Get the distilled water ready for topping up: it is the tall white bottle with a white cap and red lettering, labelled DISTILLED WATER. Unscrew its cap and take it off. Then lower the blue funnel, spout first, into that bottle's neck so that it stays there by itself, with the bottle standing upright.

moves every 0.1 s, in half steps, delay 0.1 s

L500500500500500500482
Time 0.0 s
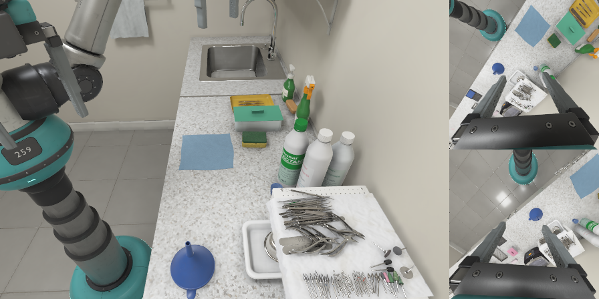C542 R441551318501600500569499572080e376511310 L498541389500600500569500572080e445514416

R506508505501506497500 L506506498499508498500
R517522514503514491500 L518518497500520494500e513514515
R530540524509526482500e488500483 L534532496501536489500e520522523
R542558535514538477500e486502475 L548546493504552484500
R551570543519548473500 L557554489507564481500
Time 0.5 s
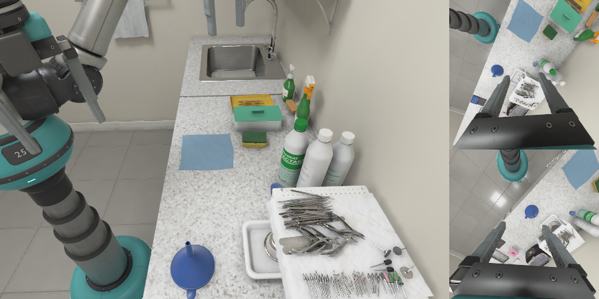C542 R446557321510599504579489561080e375511309 L503546389506600500582495557062e447516419

R557576547525552471500 L561558487509568481500
R557580549528552470500e497506482 L564562491511570480500
R555582548533552471500 L566562490514572479500
R551582549538550474500 L565562488518572478500
R549582550538548476500 L565560488520570477500
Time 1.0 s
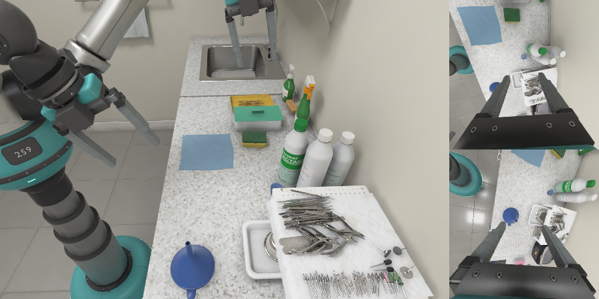C542 R461579334540590516590458512080e374512305 L520562385525597500597475493062e454524425

R549584550541546477500 L565560488523570478500
R546584548545544478500 L565562488525570480500
R543584545548542479500 L564560489529568478500
R541586544550540480500e575542531 L564560489531566478500
R539584545552536480500e583566506 L564560489533564479500
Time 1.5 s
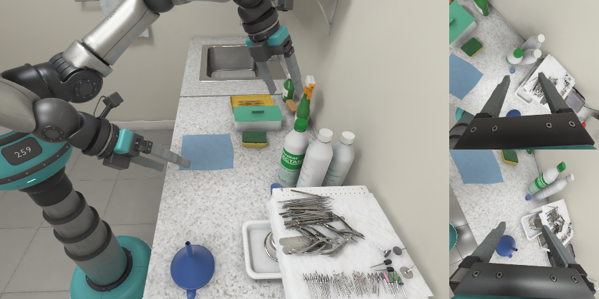C542 R474602347566569528573448456080e385515313 L538579382545590500564468430062e461533427

R536584543553534482500e587598471 L565560488537562478500
R534584544555532483500e585630449 L563556487537560478500
R533582544557528482500e575658445 L557552489536556481500
R528580544558522484500e558672457 L548542493533544484500
R523576539556518485500 L534532494524530488500
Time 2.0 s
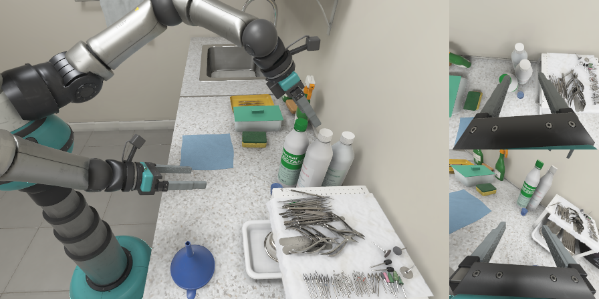C542 R483623358584543534549470418080e407545305 L553594379559580499515488402062e467540424

R516562533546512488500 L517518495515518493500
R512546524535508491500e494626481 L506506500
R507526515520504496500e489580485
hold
hold
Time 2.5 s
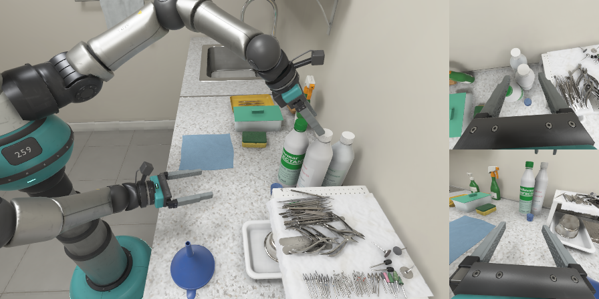C542 R487639366591521537538500407080e410581299 L558598378564577500499500400062e468542422

R500500500500500500500 L502502499
L511514501
L521528502
L530538501
L534542500
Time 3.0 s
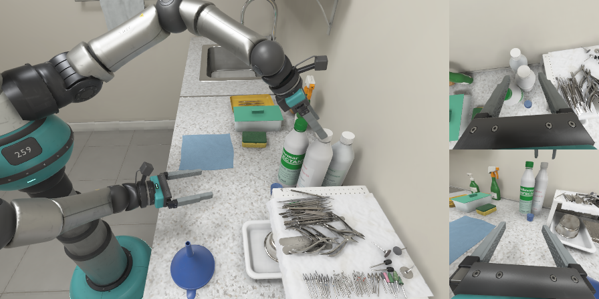C542 R487639366591521537538500407080e410582299 L561603379564577500499500400062e470543420

L529536499499502498500
L522524497
L512512498
hold
L500500500
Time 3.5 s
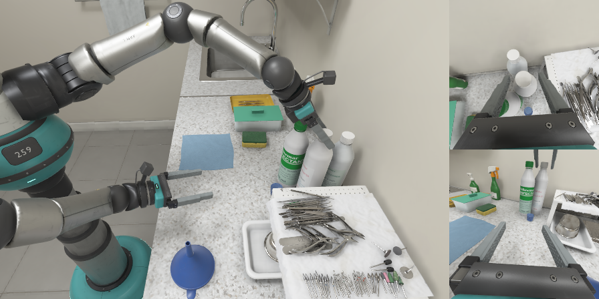C542 R487639366591521537538500407080e410582299 L567610379564577499499500400062e473548415

L499500503500500500460
L501500502500498500460
L500500500500500500460
L500500500500500500460
L500500500500500500460
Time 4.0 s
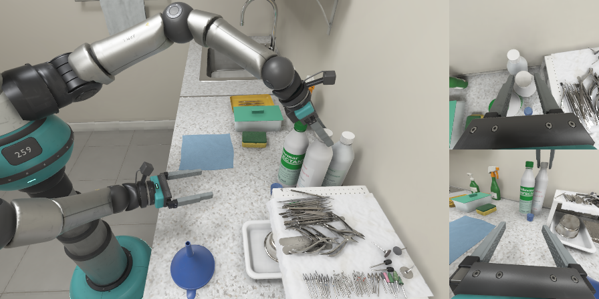C542 R487639366591521537538500407080e410582299 L567610379564577499499500400039e473548415

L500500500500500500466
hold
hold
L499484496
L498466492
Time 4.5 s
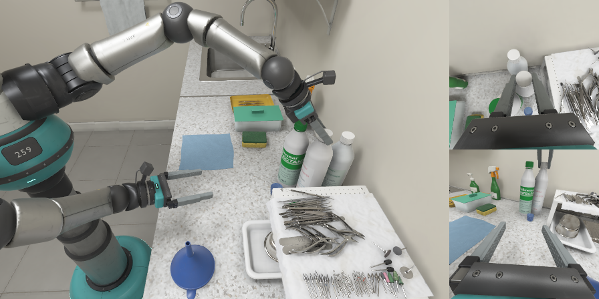C542 R487639366591521537538500407080e410582299 L567610379564577499499500400032e473548415

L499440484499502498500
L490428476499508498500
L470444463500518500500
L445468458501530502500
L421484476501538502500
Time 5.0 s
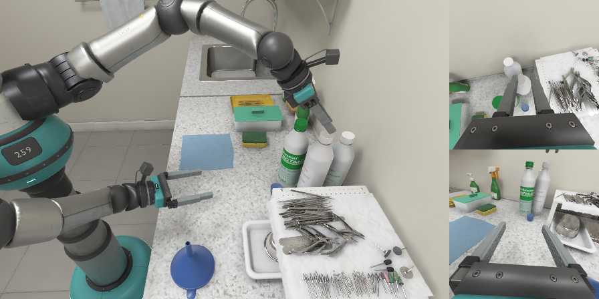C542 R487639366590521537538500407080e410582299 L562596372564576493489500401022e471543416

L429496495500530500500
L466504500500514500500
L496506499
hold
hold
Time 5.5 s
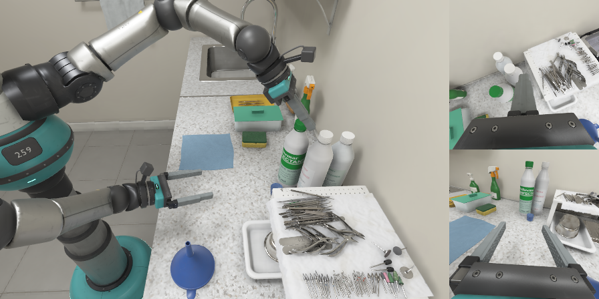C542 R487639365591521537538500407080e410582299 L552594369562576482472500404000e466544428

L504502505500494500540
L509506510500490500540
L514512517500484500540
L517514522501478502540
L521514521500476500540
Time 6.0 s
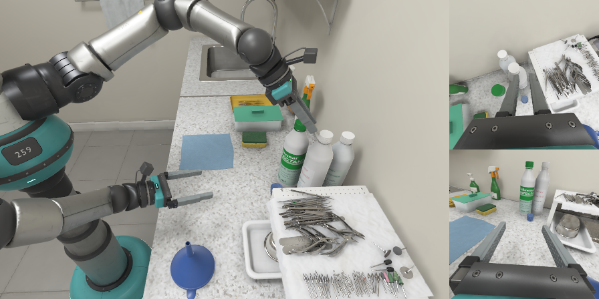C542 R487639366591521537538500407080e410582299 L554596373563577488481500402026e467544427

L519514519500476500532
L516510518500480500500
L510508514500486500500
hold
L501500502499498498500
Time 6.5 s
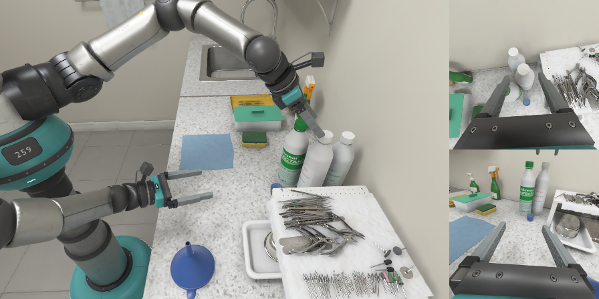C542 R487639366591521537538500407080e410582299 L558599377564577499499500400062e469543421

hold
hold
L513514500
L525530501
L534540500501500502500
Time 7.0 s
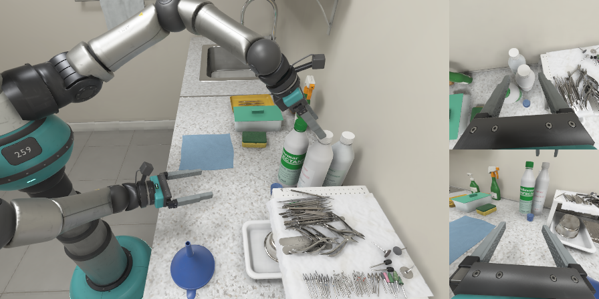C542 R487639366591521537538500407080e410582299 L560601377565576499499500400062e469543421

L535542500
L529536499
L521526500
L511512501
L504504501
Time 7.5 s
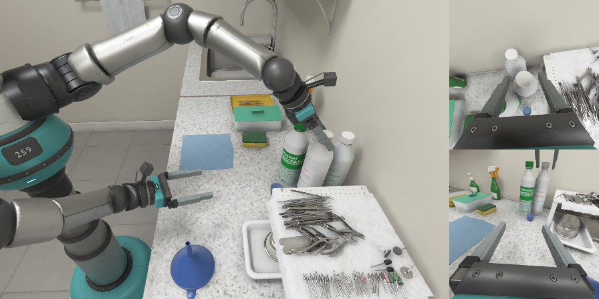C542 R487639366591521537538500407080e410582299 L567610377564577500499500400062e474548414

hold
L500500500500500500460
L500500500500500500460
L500498500500500500460
L500500500500500500460
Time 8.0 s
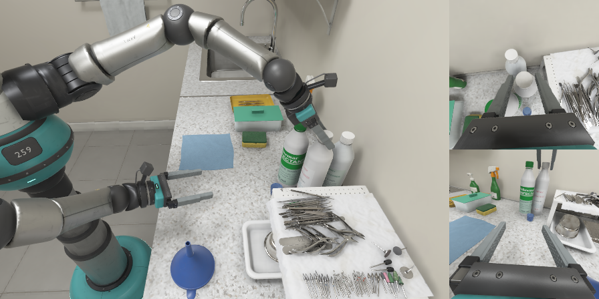C542 R487639366591521537538500407080e410582299 L567611377564577499499500400043e474549414

L500500500500500500461
hold
hold
hold
L499486496
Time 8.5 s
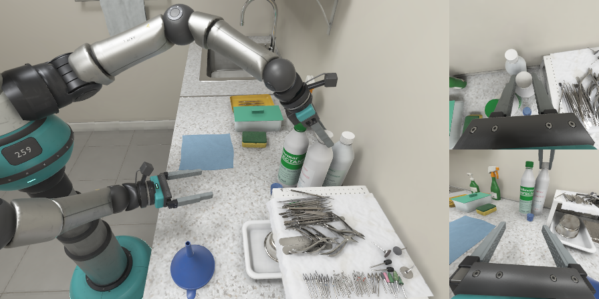C542 R487639366591521537538500407080e410582299 L567610377564577499499500400032e474548414

L498468492
L497440484499504498500
L490426476499508498500
L469436468499518498500
L443456463500530500500
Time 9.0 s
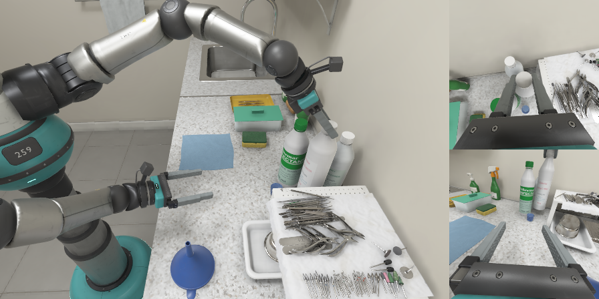C542 R487639366590521537538500407080e410582299 L566599373564577497495500400032e473545413

L416478480500538500500
L401494497500544500500
L395502505499548503500
L395504505499548503500
L402506501501544502500
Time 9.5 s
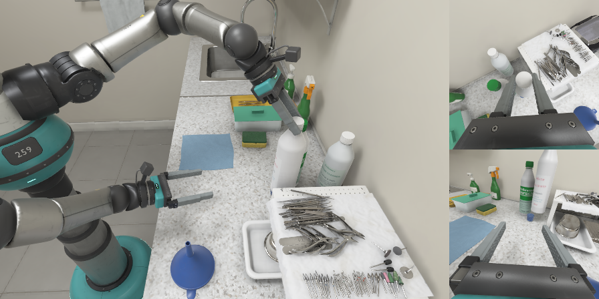C542 R487639366590521537538500407080e410582299 L544595370559577475461500408032e464550436

Re501500502 L412508494500540500500e497658530
L414510491500540500500e497654503
L403516497501540502500e486634494
L398522500501538502500e475606495
L408530501500530500500
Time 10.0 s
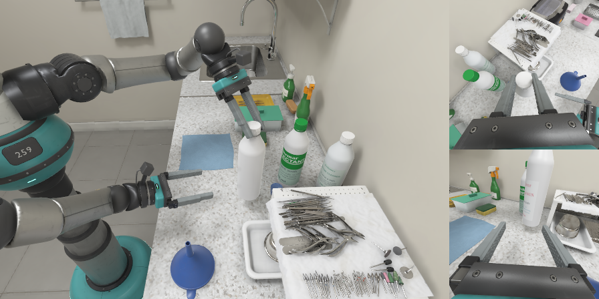C542 R487639366591521537538500407080e410581299 L516598369543577453426500433032e461588444

L429540501500518500500
L456542501501508502500
L477540501
L492530500
L498522501e485510507
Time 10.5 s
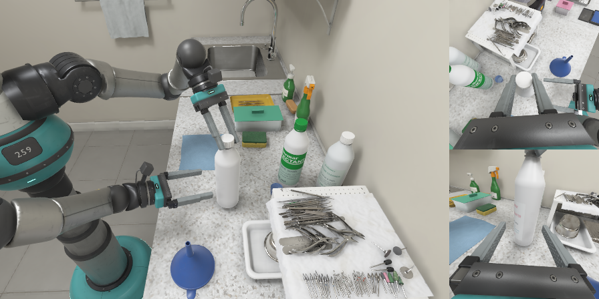C542 R487639366590521537538500407080e410581299 L502608369537577448419500442032e453606444

Le492500509
L498504501
hold
hold
R518506505e499518503 L499506498500500500524
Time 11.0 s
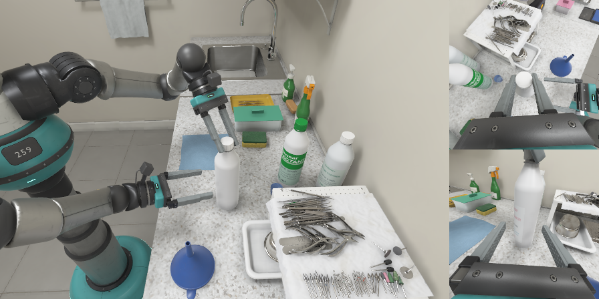C542 R487639366591521537538500407080e410581299 L502610370538576448419500442032e452607445

R537512512e499538509
R554518519e500552519
R563518522e501558531 L500502500501500502500
R559516522e500554534 L499500503509500510500
R548514519e497544532 L499498503518498517500
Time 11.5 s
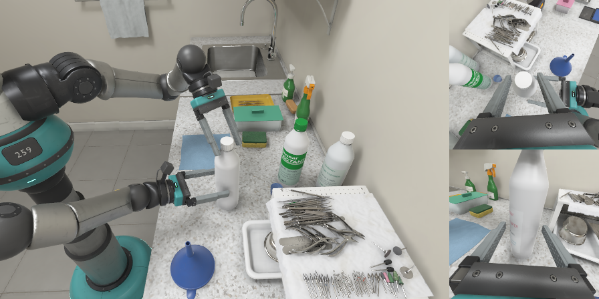C542 R500643370591521537538500407080e410592303 L502611369536578448419499442056e452607445

R536510514e498534528 L499496503525496520500
R526506511e499526523 L497496505528494523500e544394499
R521506508500500500493e498524520 L495494506530494524500
R516504505 L496494508528494523500
L499494509522494518500
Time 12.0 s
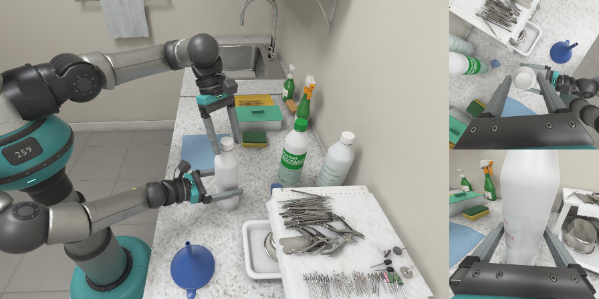C542 R508645373590521537538500408080e410601310 L501610370522593469421498439056e462580445

R501498502500500500493 L500494506519496515500
R502500499 L498496501519496515500
R502500499500500500493 L497496499520496517500
L498496501522496516500
L501496502521496514500
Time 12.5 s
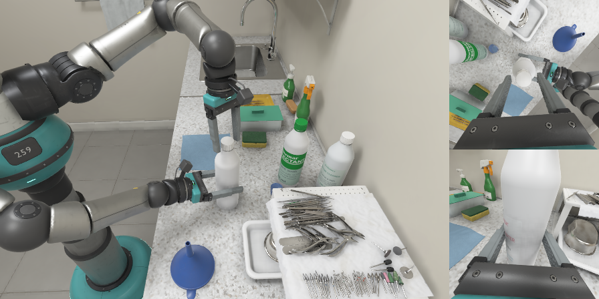C542 R509645373590521537538500408066e410602312 L501609371505600492425499434056e463547436

L500498500511498509500
R502500499500500500493 L500500500503500503500
R502500499499500498504
L500500500
hold
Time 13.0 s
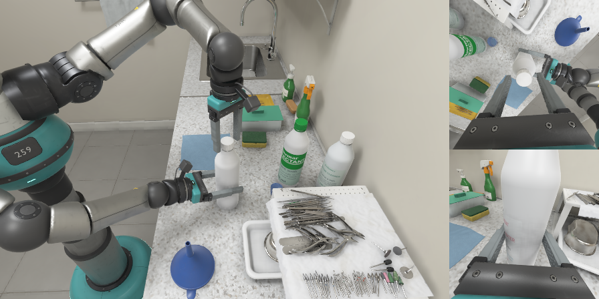C542 R509645373590521537538500408066e410602311 L501609371500600500426500433056e465541428

hold
L499504503500500500492
L499506504500500500460
L499504503500500500460
L500502500500500500460
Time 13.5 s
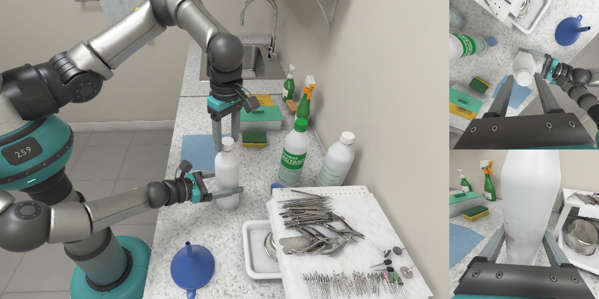C542 R509645373590521537538500408066e410602312 L500609372500600500426500433041e465542429

L500500500500500500463
hold
hold
L500500500500496500500
L500500500500478500500
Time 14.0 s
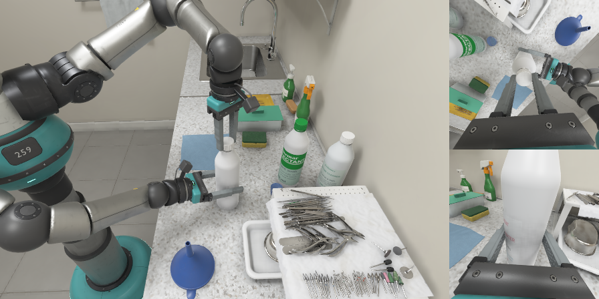C542 R509645373590521537538500408066e410602312 L500609372500600500426500433033e465542429

L500500500500454500500
R500500500500504500500 L500500500499422498500
L500500500499400498500e491478492
L503500501500392500500
L503500501500392500500
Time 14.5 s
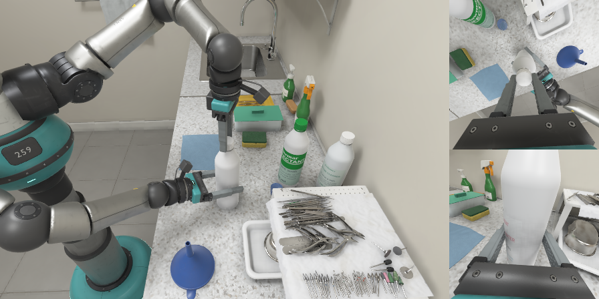C542 R509645373590521537538500408066e410602312 L500609372499600500479499402033e464539428

L503500501501392497500
L501500502501392497500e486468483
L501500502502394499500
L501500504504394499500
R501502497 L501500504504394499500e487468477
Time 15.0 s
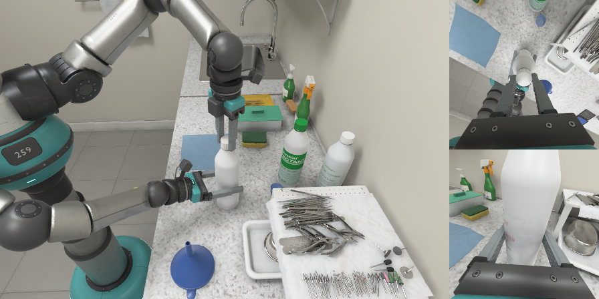C542 R509645374591521537538499408066e410602312 L500609371499600498572499430033e461533425

L501500504504394499500e490476480
L499500504504394499500e495488489
L500500506504394501500e498494494
L500500506504394501500e501500497
L499500504504392501500
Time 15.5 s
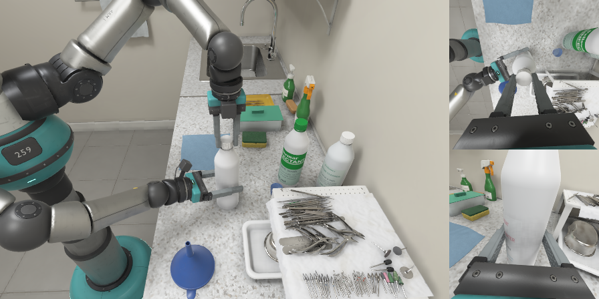C542 R509645374591520537538498408066e410602312 L501609371500600498597500523033e459529422

L497500505504394501500e498494492
L497500505503394501500e502502499
L497500505503394503500e504504501
L495500504503394503500e500496494
L494500502503394503500e501498496
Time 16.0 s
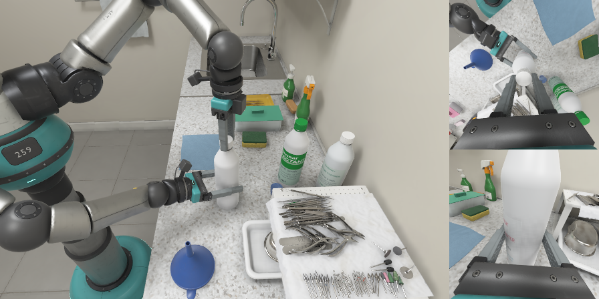C542 R509645374591520537538499408066e410602312 L501609372501600498541501591033e459529422

L494500502503394503500e502502499
L497500503501394504500e501498496
L494500502501394504500e501498496
L494498502501394504500e502502499
L496498501501396502500e499498496
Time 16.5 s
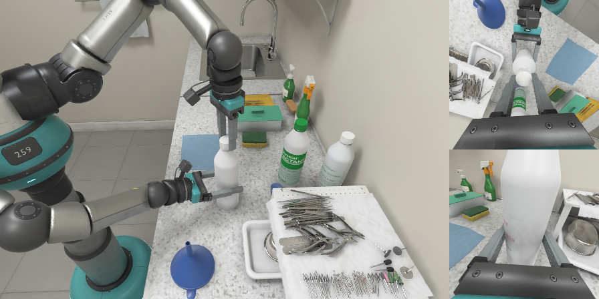C542 R509645373591520537538500408066e410602312 L501609372501600500437501577033e459528422

L496500501499406503500e502502499
L497500499501424502500
L497494499500456500500e499496498
L499490498500486500500
hold
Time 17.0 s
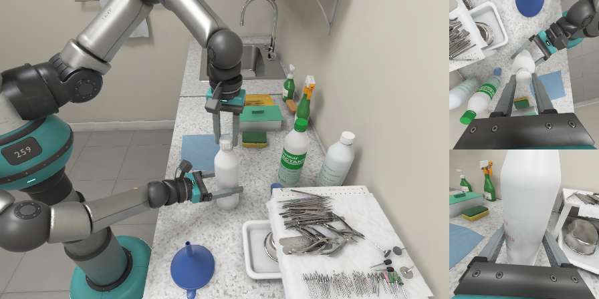C542 R509645373591521537538500407066e410602312 L500608372500600500402500522033e459527421

L500498500
hold
hold
L500488500
L499476503
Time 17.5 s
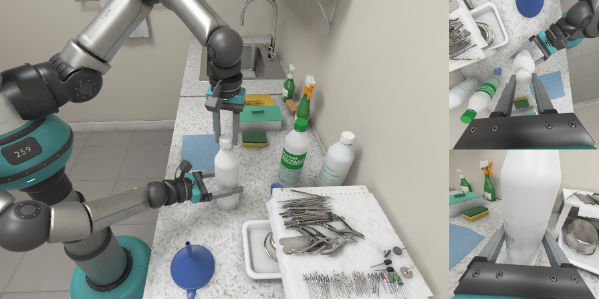C542 R509645373591521537538500407066e410602312 L500607372500600500403500523033e459527422

L491474513
R500502500500500500514 L484478530500506500500
L473484554500526500500
L464492572500548500500
R499498503 L459502578501566502500
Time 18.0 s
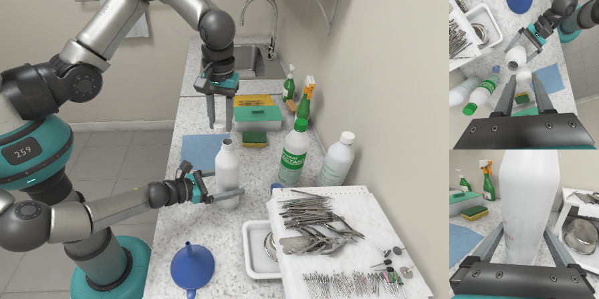C542 R509645373591521537538500407079e410602312 L497601379500600500405500531033e454528430

R498498501e496506495 L460510573503574501500e464540574
R487496493e490508482 L467526563503578501500e468538558
R471494488e486506467 L474540550503578501500
R455488483e483496451 L482554535503580501500
R442486474e479488439 L489564520502580499500
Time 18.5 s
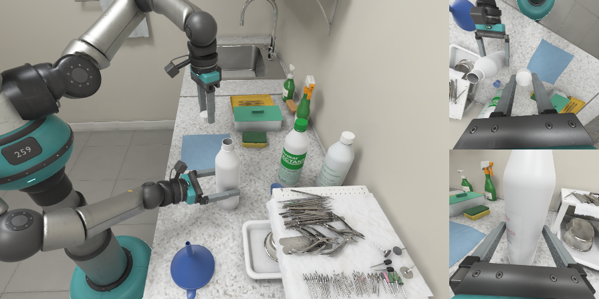C542 R505644371591521537538500407080e408603308 L487607397500600499453500588033e445539449

R427486466e470486430 L496568508500580500500
R418484458 L499568503500578500500
R421488447501502497500 L501570502500580500500
R427496439502506493500 L500572500500580500500
R436504428503508491500 L500576500500578500500
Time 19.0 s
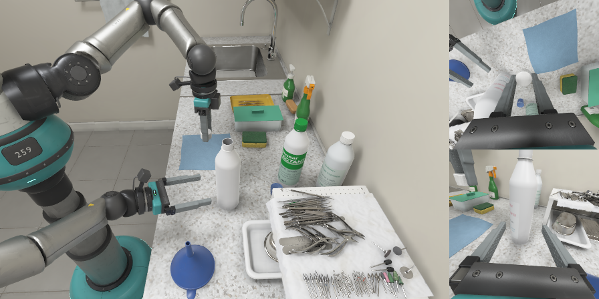C542 R484641360591520536536500407080e398600289 L486627399500600499527501596033e447548453

R444510421503510489493e428524449 L500580500502576499500
R451514417504512486500e426524458 L502590499502572499500
R457518415504512486493e426524464 L502600499500562500500
R460522412505510488493e427520468 L500602500499536498500
R465520413505510488493e434514475 L500596500499512498500
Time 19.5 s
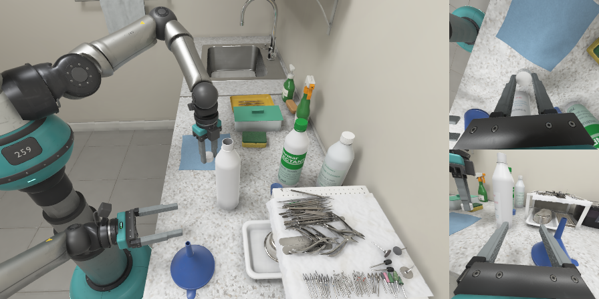C542 R469644337596508526527499404066e378606276 L486652399499600500579501561033e454558451

R475518418503510489493e449508482 L500574500
R486518429501506491493 L501550502
R494514447501504496493 L501532502
R499512463501504497493 L500522500500500500524
R501506483501502497493 L500512500
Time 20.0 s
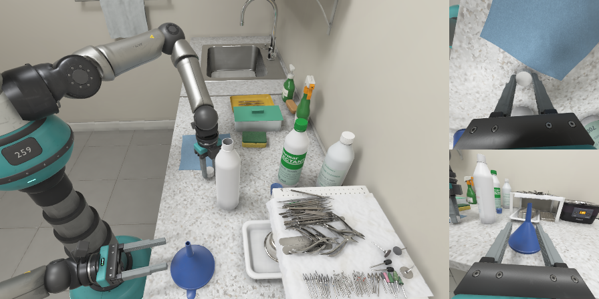C542 R464649318598501520520500402048e366608271 L486668399500600500580500559033e459569448

R500502494500500500493
R500500500
hold
hold
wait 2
R515498502 L502492499
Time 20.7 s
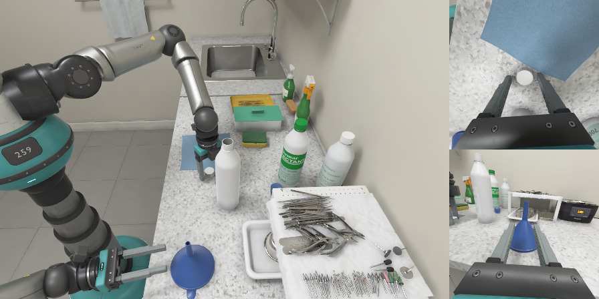C542 R464649317598500520520500402040e365608271 L486669399500600500580500559057e459570448

R533496505 L502484499
R550494507 L500474500
R559494509 L500466500
R555496510 L500458500
R547498509500500500495e538500520 L500454500
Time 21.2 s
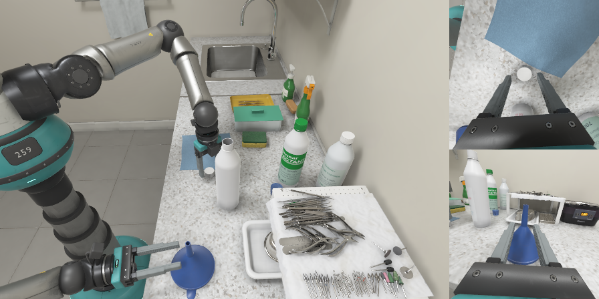C542 R474648318598500520520500402040e372609274 L486663399500600500580500559057e458566449

R538498507e533498517 L498456501
R531500505 L498464501
R518500503500502500495 L500472500
L500480500
R500498500500500500495 L500490500
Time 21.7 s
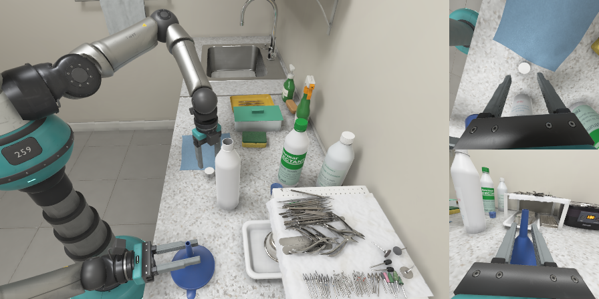C542 R484648320598500520520500402030e379609278 L486652399500600500580500559057e455560450

hold
R500500500500500500495
hold
R498500501500500500495
hold
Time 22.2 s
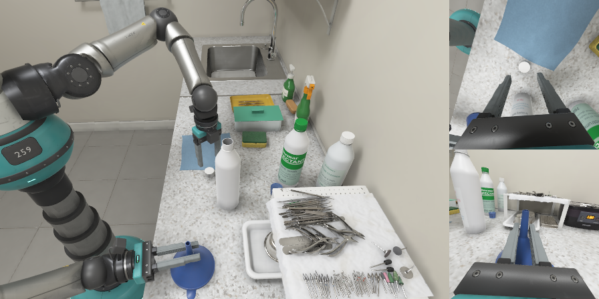C542 R484648320598500520520500402020e379609278 L486651399500600500580500559057e455559450

R500496500500500500495 L500500500500502500495
R500480500 L504504501494512495500
R499456498503500501500 L510508499491524490497
R500432500516498504500 L518510499485540486500
R502414499531498507500e491454469 L524510495481556481500
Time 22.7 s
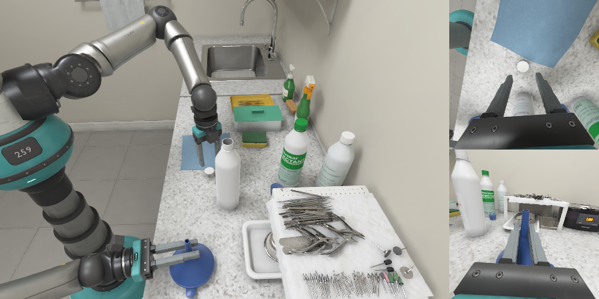C542 R484643320598500520520501402018e379607276 L487652399503600496586499552050e454558451

R500410500554496513500e487458473 L525506494481564472500
R501414502572494517500e480470477 L524504490481568466500
R501422502581494519500e478482482 L523498487484568461500
R501428502584494520500e481488487 L522494485487568458500
R502434506584494520500 L520488483490566455500
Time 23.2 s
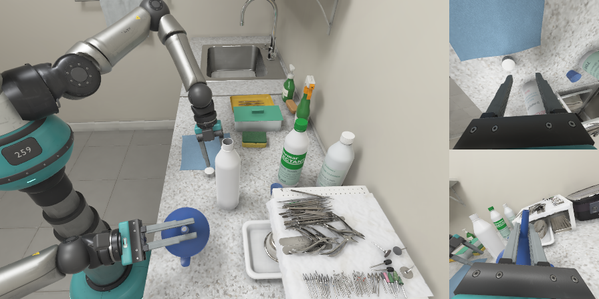C542 R484620321597501524520554418018e374597269 L494653397521594472597478497050e449552453

R503436510582494523500 L518484484493564452500
R507440515583494525500 L514478485494560447500
R508444519583494525500 L512474486496556445500
R510452526579494524500 L508472485500552446500
R511458528575496525500 L507472487502546445500
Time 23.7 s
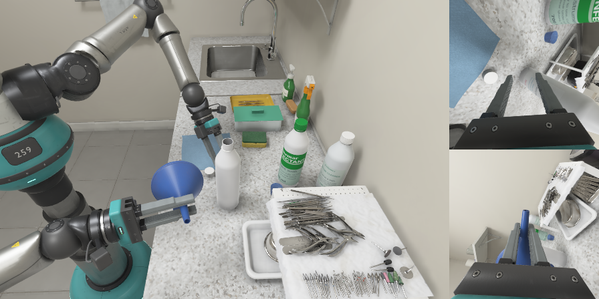C542 R485602324595500530505599484018e373596268 L498648393538577449560437450050e443553457

R514462533573496526500 L503470489504542444500
R516464539573494526500 L499468490505540442500
R520470544575494527500e534506521 L497464490506538437500
R522476552578494530500 L494460494507538433500
R525482559579494532500 L489458497510534430500
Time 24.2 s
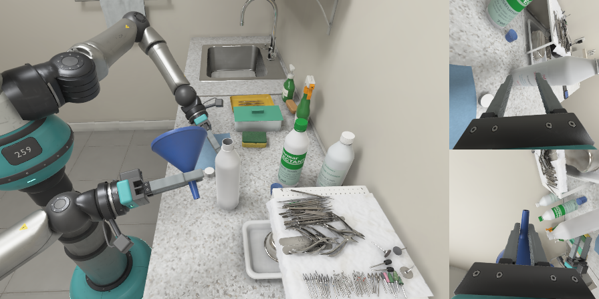C542 R489592334594500535481583553018e380597272 L498639390551554433495424435050e427567467

R526488565579494532500 L485456498511528427500
R530494570577496533500 L479454500510524426500
R534500577575496531500 L474454504512520425500
R536502583558496524500 L471456507514516429500e428554491
R536504581529498514500 L469462508512510438500e438542488
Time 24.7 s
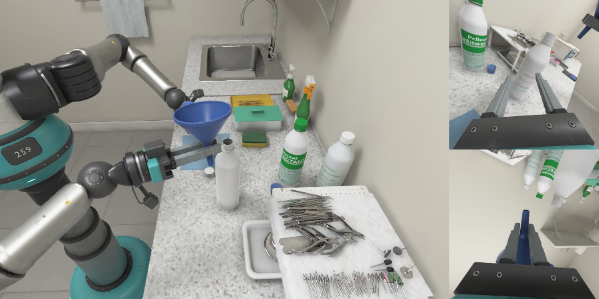C542 R497589353592500540461516591018e392607287 L493627390559522422434458438050e406585469

R532506576510500505500 L471468507511506446500e458518492
R526504563503500501500 L475474506508504458500e481492500
R520502544 L481482506505502469500e497482503
R509502522 L491490505503500482500
R502502506
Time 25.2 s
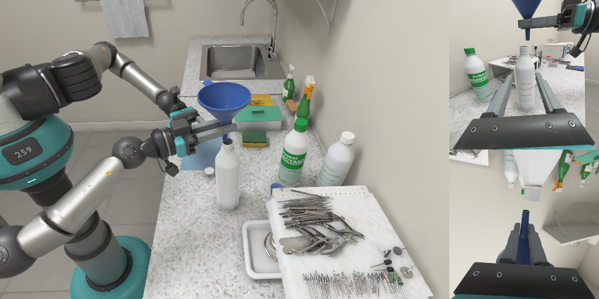C542 R506590371591500541459500591018e402611305 L486619392560501420420497440050e397588468

hold
hold
R504514505
R507528510
R507536508
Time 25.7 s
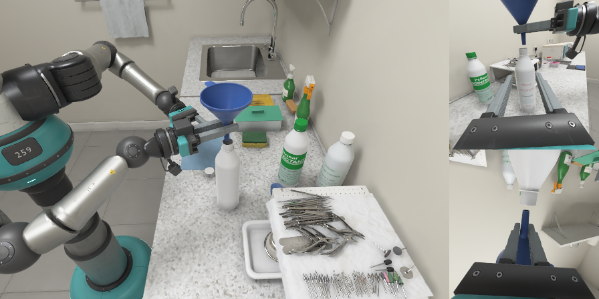C542 R507593373591500541459500591018e402612306 L486619392560500420420500440050e396588468

R501538502
R499534498502500499500
R499526498502500499511
R500516500500500500500
R500506500500500500521
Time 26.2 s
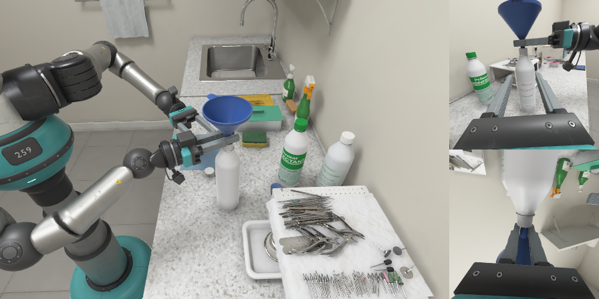C542 R507601373591500541459500591022e400618310 L486619392560500420420500440050e396588468

R500502500500500500500
R500502500500500500513
R500504500
R500504500500500500513
R500504500
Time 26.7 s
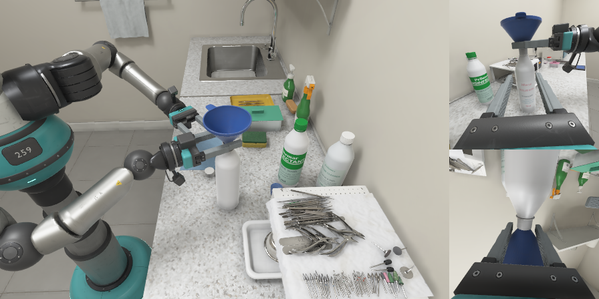C542 R507603373591500541459500591053e399618310 L486619392560500420420500440050e396588468

R497506499
R483504493
R465502482
R448500462e463510449
R439500439500500500520
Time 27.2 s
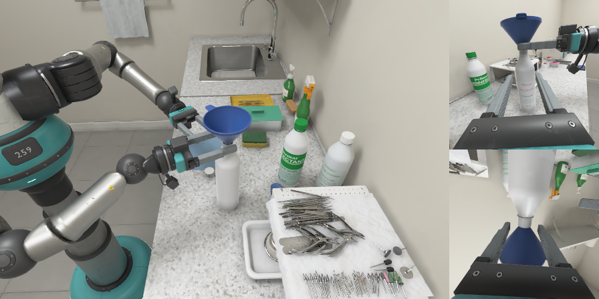C542 R502604370591500541459500591061e396621308 L486619392560500420420500440050e396588468

R445500417
R457502400
R472502389
R485500385
R492500394
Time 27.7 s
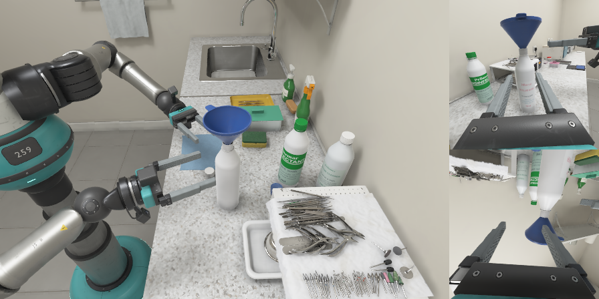C542 R489604345591500541459500591080e381618286 L486619392560500420420500440050e397588468

R496502405
R496500426
R497500449
R499500475
hold
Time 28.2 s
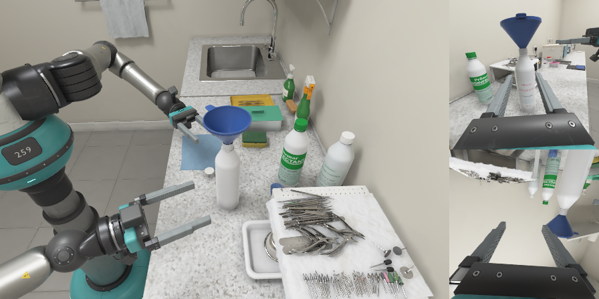C542 R488603324591500541459500591080e372608273 L486619392560500420420500440050e397588468

R502500499
hold
L501498497
L507488489
L516476476500502500500
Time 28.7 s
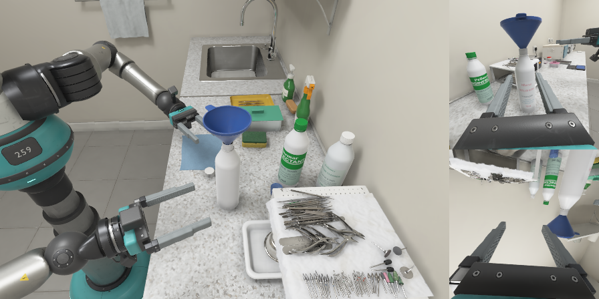C542 R488603324591499541459500591080e372607272 L486618392560500420420500440050e397588468

L529464460
L542454445
L548460437
L548472437
L540486446
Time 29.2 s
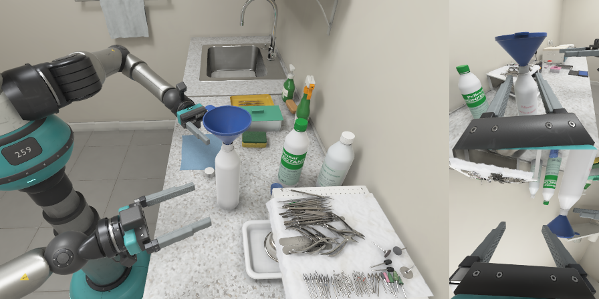C542 R488603324591500541459500591080e372607273 L496608378559500419419500441050e407591468

L531496457
L525500467
L521500473502500499460
L512500484502500499460
L503500495500500500460
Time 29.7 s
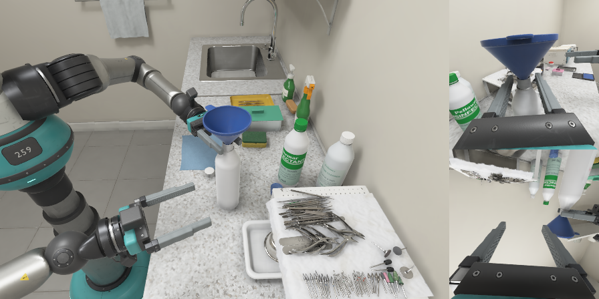C542 R488603324591500541459500591080e372607273 L503607368559500419419500441043e420599464

L500502500500500500462
hold
hold
L500498500
L500486500
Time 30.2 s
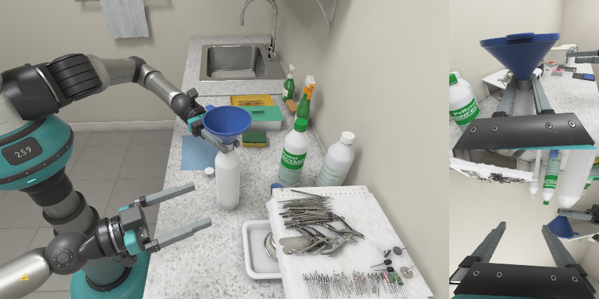C542 R488603324591499541459500591080e372607273 L504607368559500419419500441028e421600464

L504468501500498500500
R498500501 L518450499500496500500
L540444500497492499500
L571456501497478499500
L593472503499464498500
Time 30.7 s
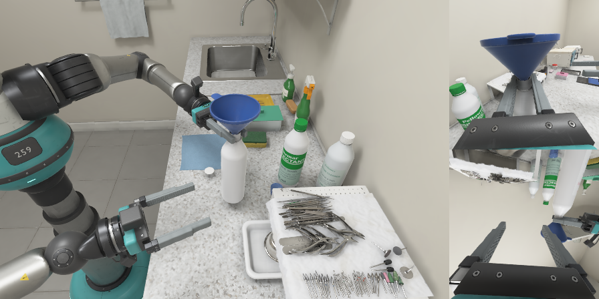C542 R488603324591500541459500591080e372607273 L510598368563501423423500437028e425596464

L585482503499464498500
L566488505498468501500e543544457
L556492506499468503500e547512471
L553494509501468502500e559452494
L547492509502472499500e571388512
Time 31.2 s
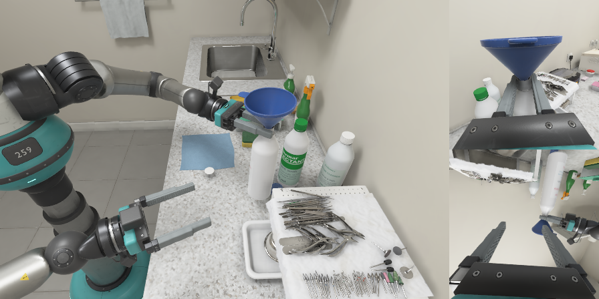C542 R488603324591500541459500591080e372607273 L531595369585501447447500415028e438609453

L535490500499480498500e570384502
L532490496497482499500e560416484
L534492500498480501500e554430473
L534494502500480500500e551436468
L540494502500476500500e555434454
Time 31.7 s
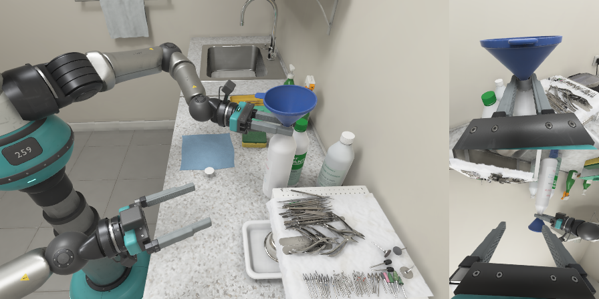C542 R488604324591500541459500591080e371607273 L541594369594501465465500406028e455584451

L560492504500464500500e573420423
L578490503499456498500e578422392
L589496504499452498500e568456383
L593500515500452500500e553488387
L568526523501460502500e534514414
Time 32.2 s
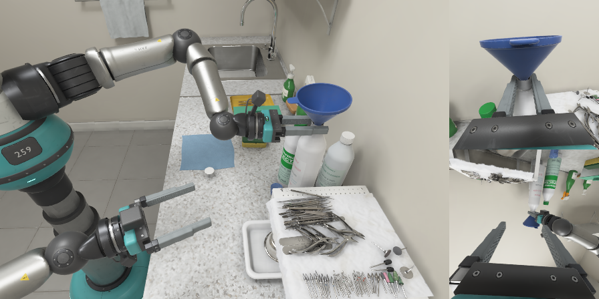C542 R488603324591500541459500591080e371607273 L561593370600499501501500400028e473567428

L536548529500472500500e519536448
L513556523501484502500e510534472
L504548513
L499534504
L499524503500500500500
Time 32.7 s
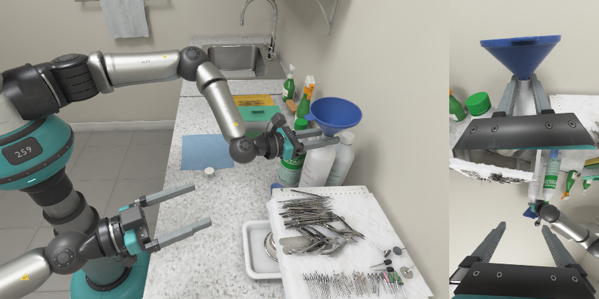C542 R488603324591500541459500591080e372607273 L569606374598500520520500402028e478573414

L501512502
hold
hold
L498504501
L498508501500500500522
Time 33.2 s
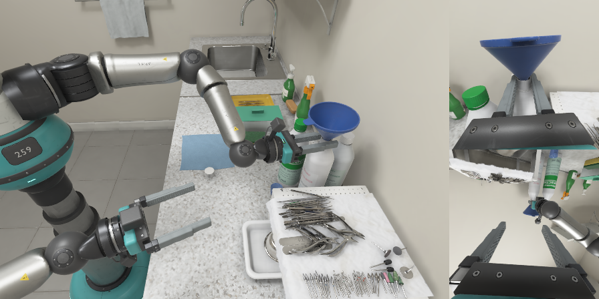C542 R488603324591500541459500591080e371607273 L569608375598500520520500402028e479574413

hold
L498506501
L497498499
L493496498
L479496494
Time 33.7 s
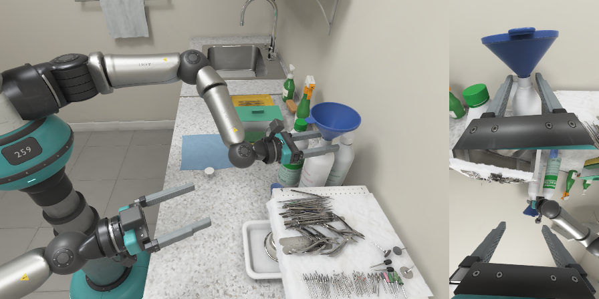C542 R488603324591500541459500591080e371607273 L569609374598500520520500402050e479575413

L460498492
L433494487
L411488482
L404480480
L408474480500500500530
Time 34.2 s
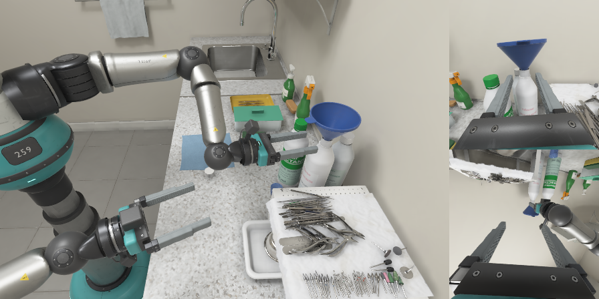C542 R488603324591499541459500591080e371607273 L551607371598500519519500402050e478574417

L429476486
Re500500500 L451482490e502490493
L475490495
hold
hold
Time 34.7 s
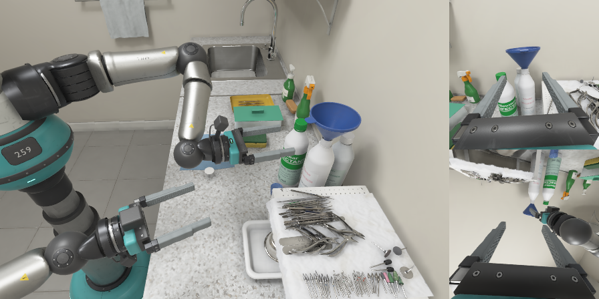C542 R488603324591499541459500591080e372607273 L537602368598500519519500402080e477572418

hold
hold
hold
hold
hold
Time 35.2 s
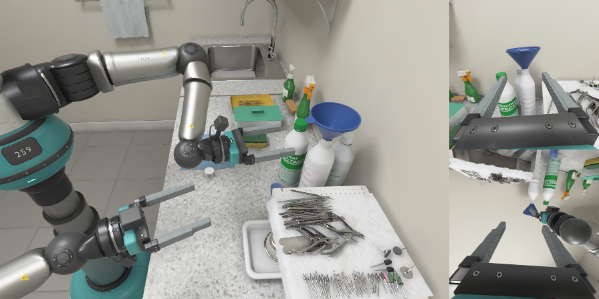C542 R488603324591500541459500591080e371607273 L537602368598500519519500402080e477572418

hold
hold
hold
hold
hold
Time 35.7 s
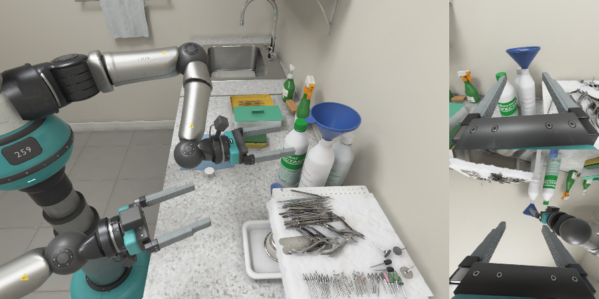C542 R488603324591499541459500591080e371607273 L537602368598500519519500402080e477572418

done
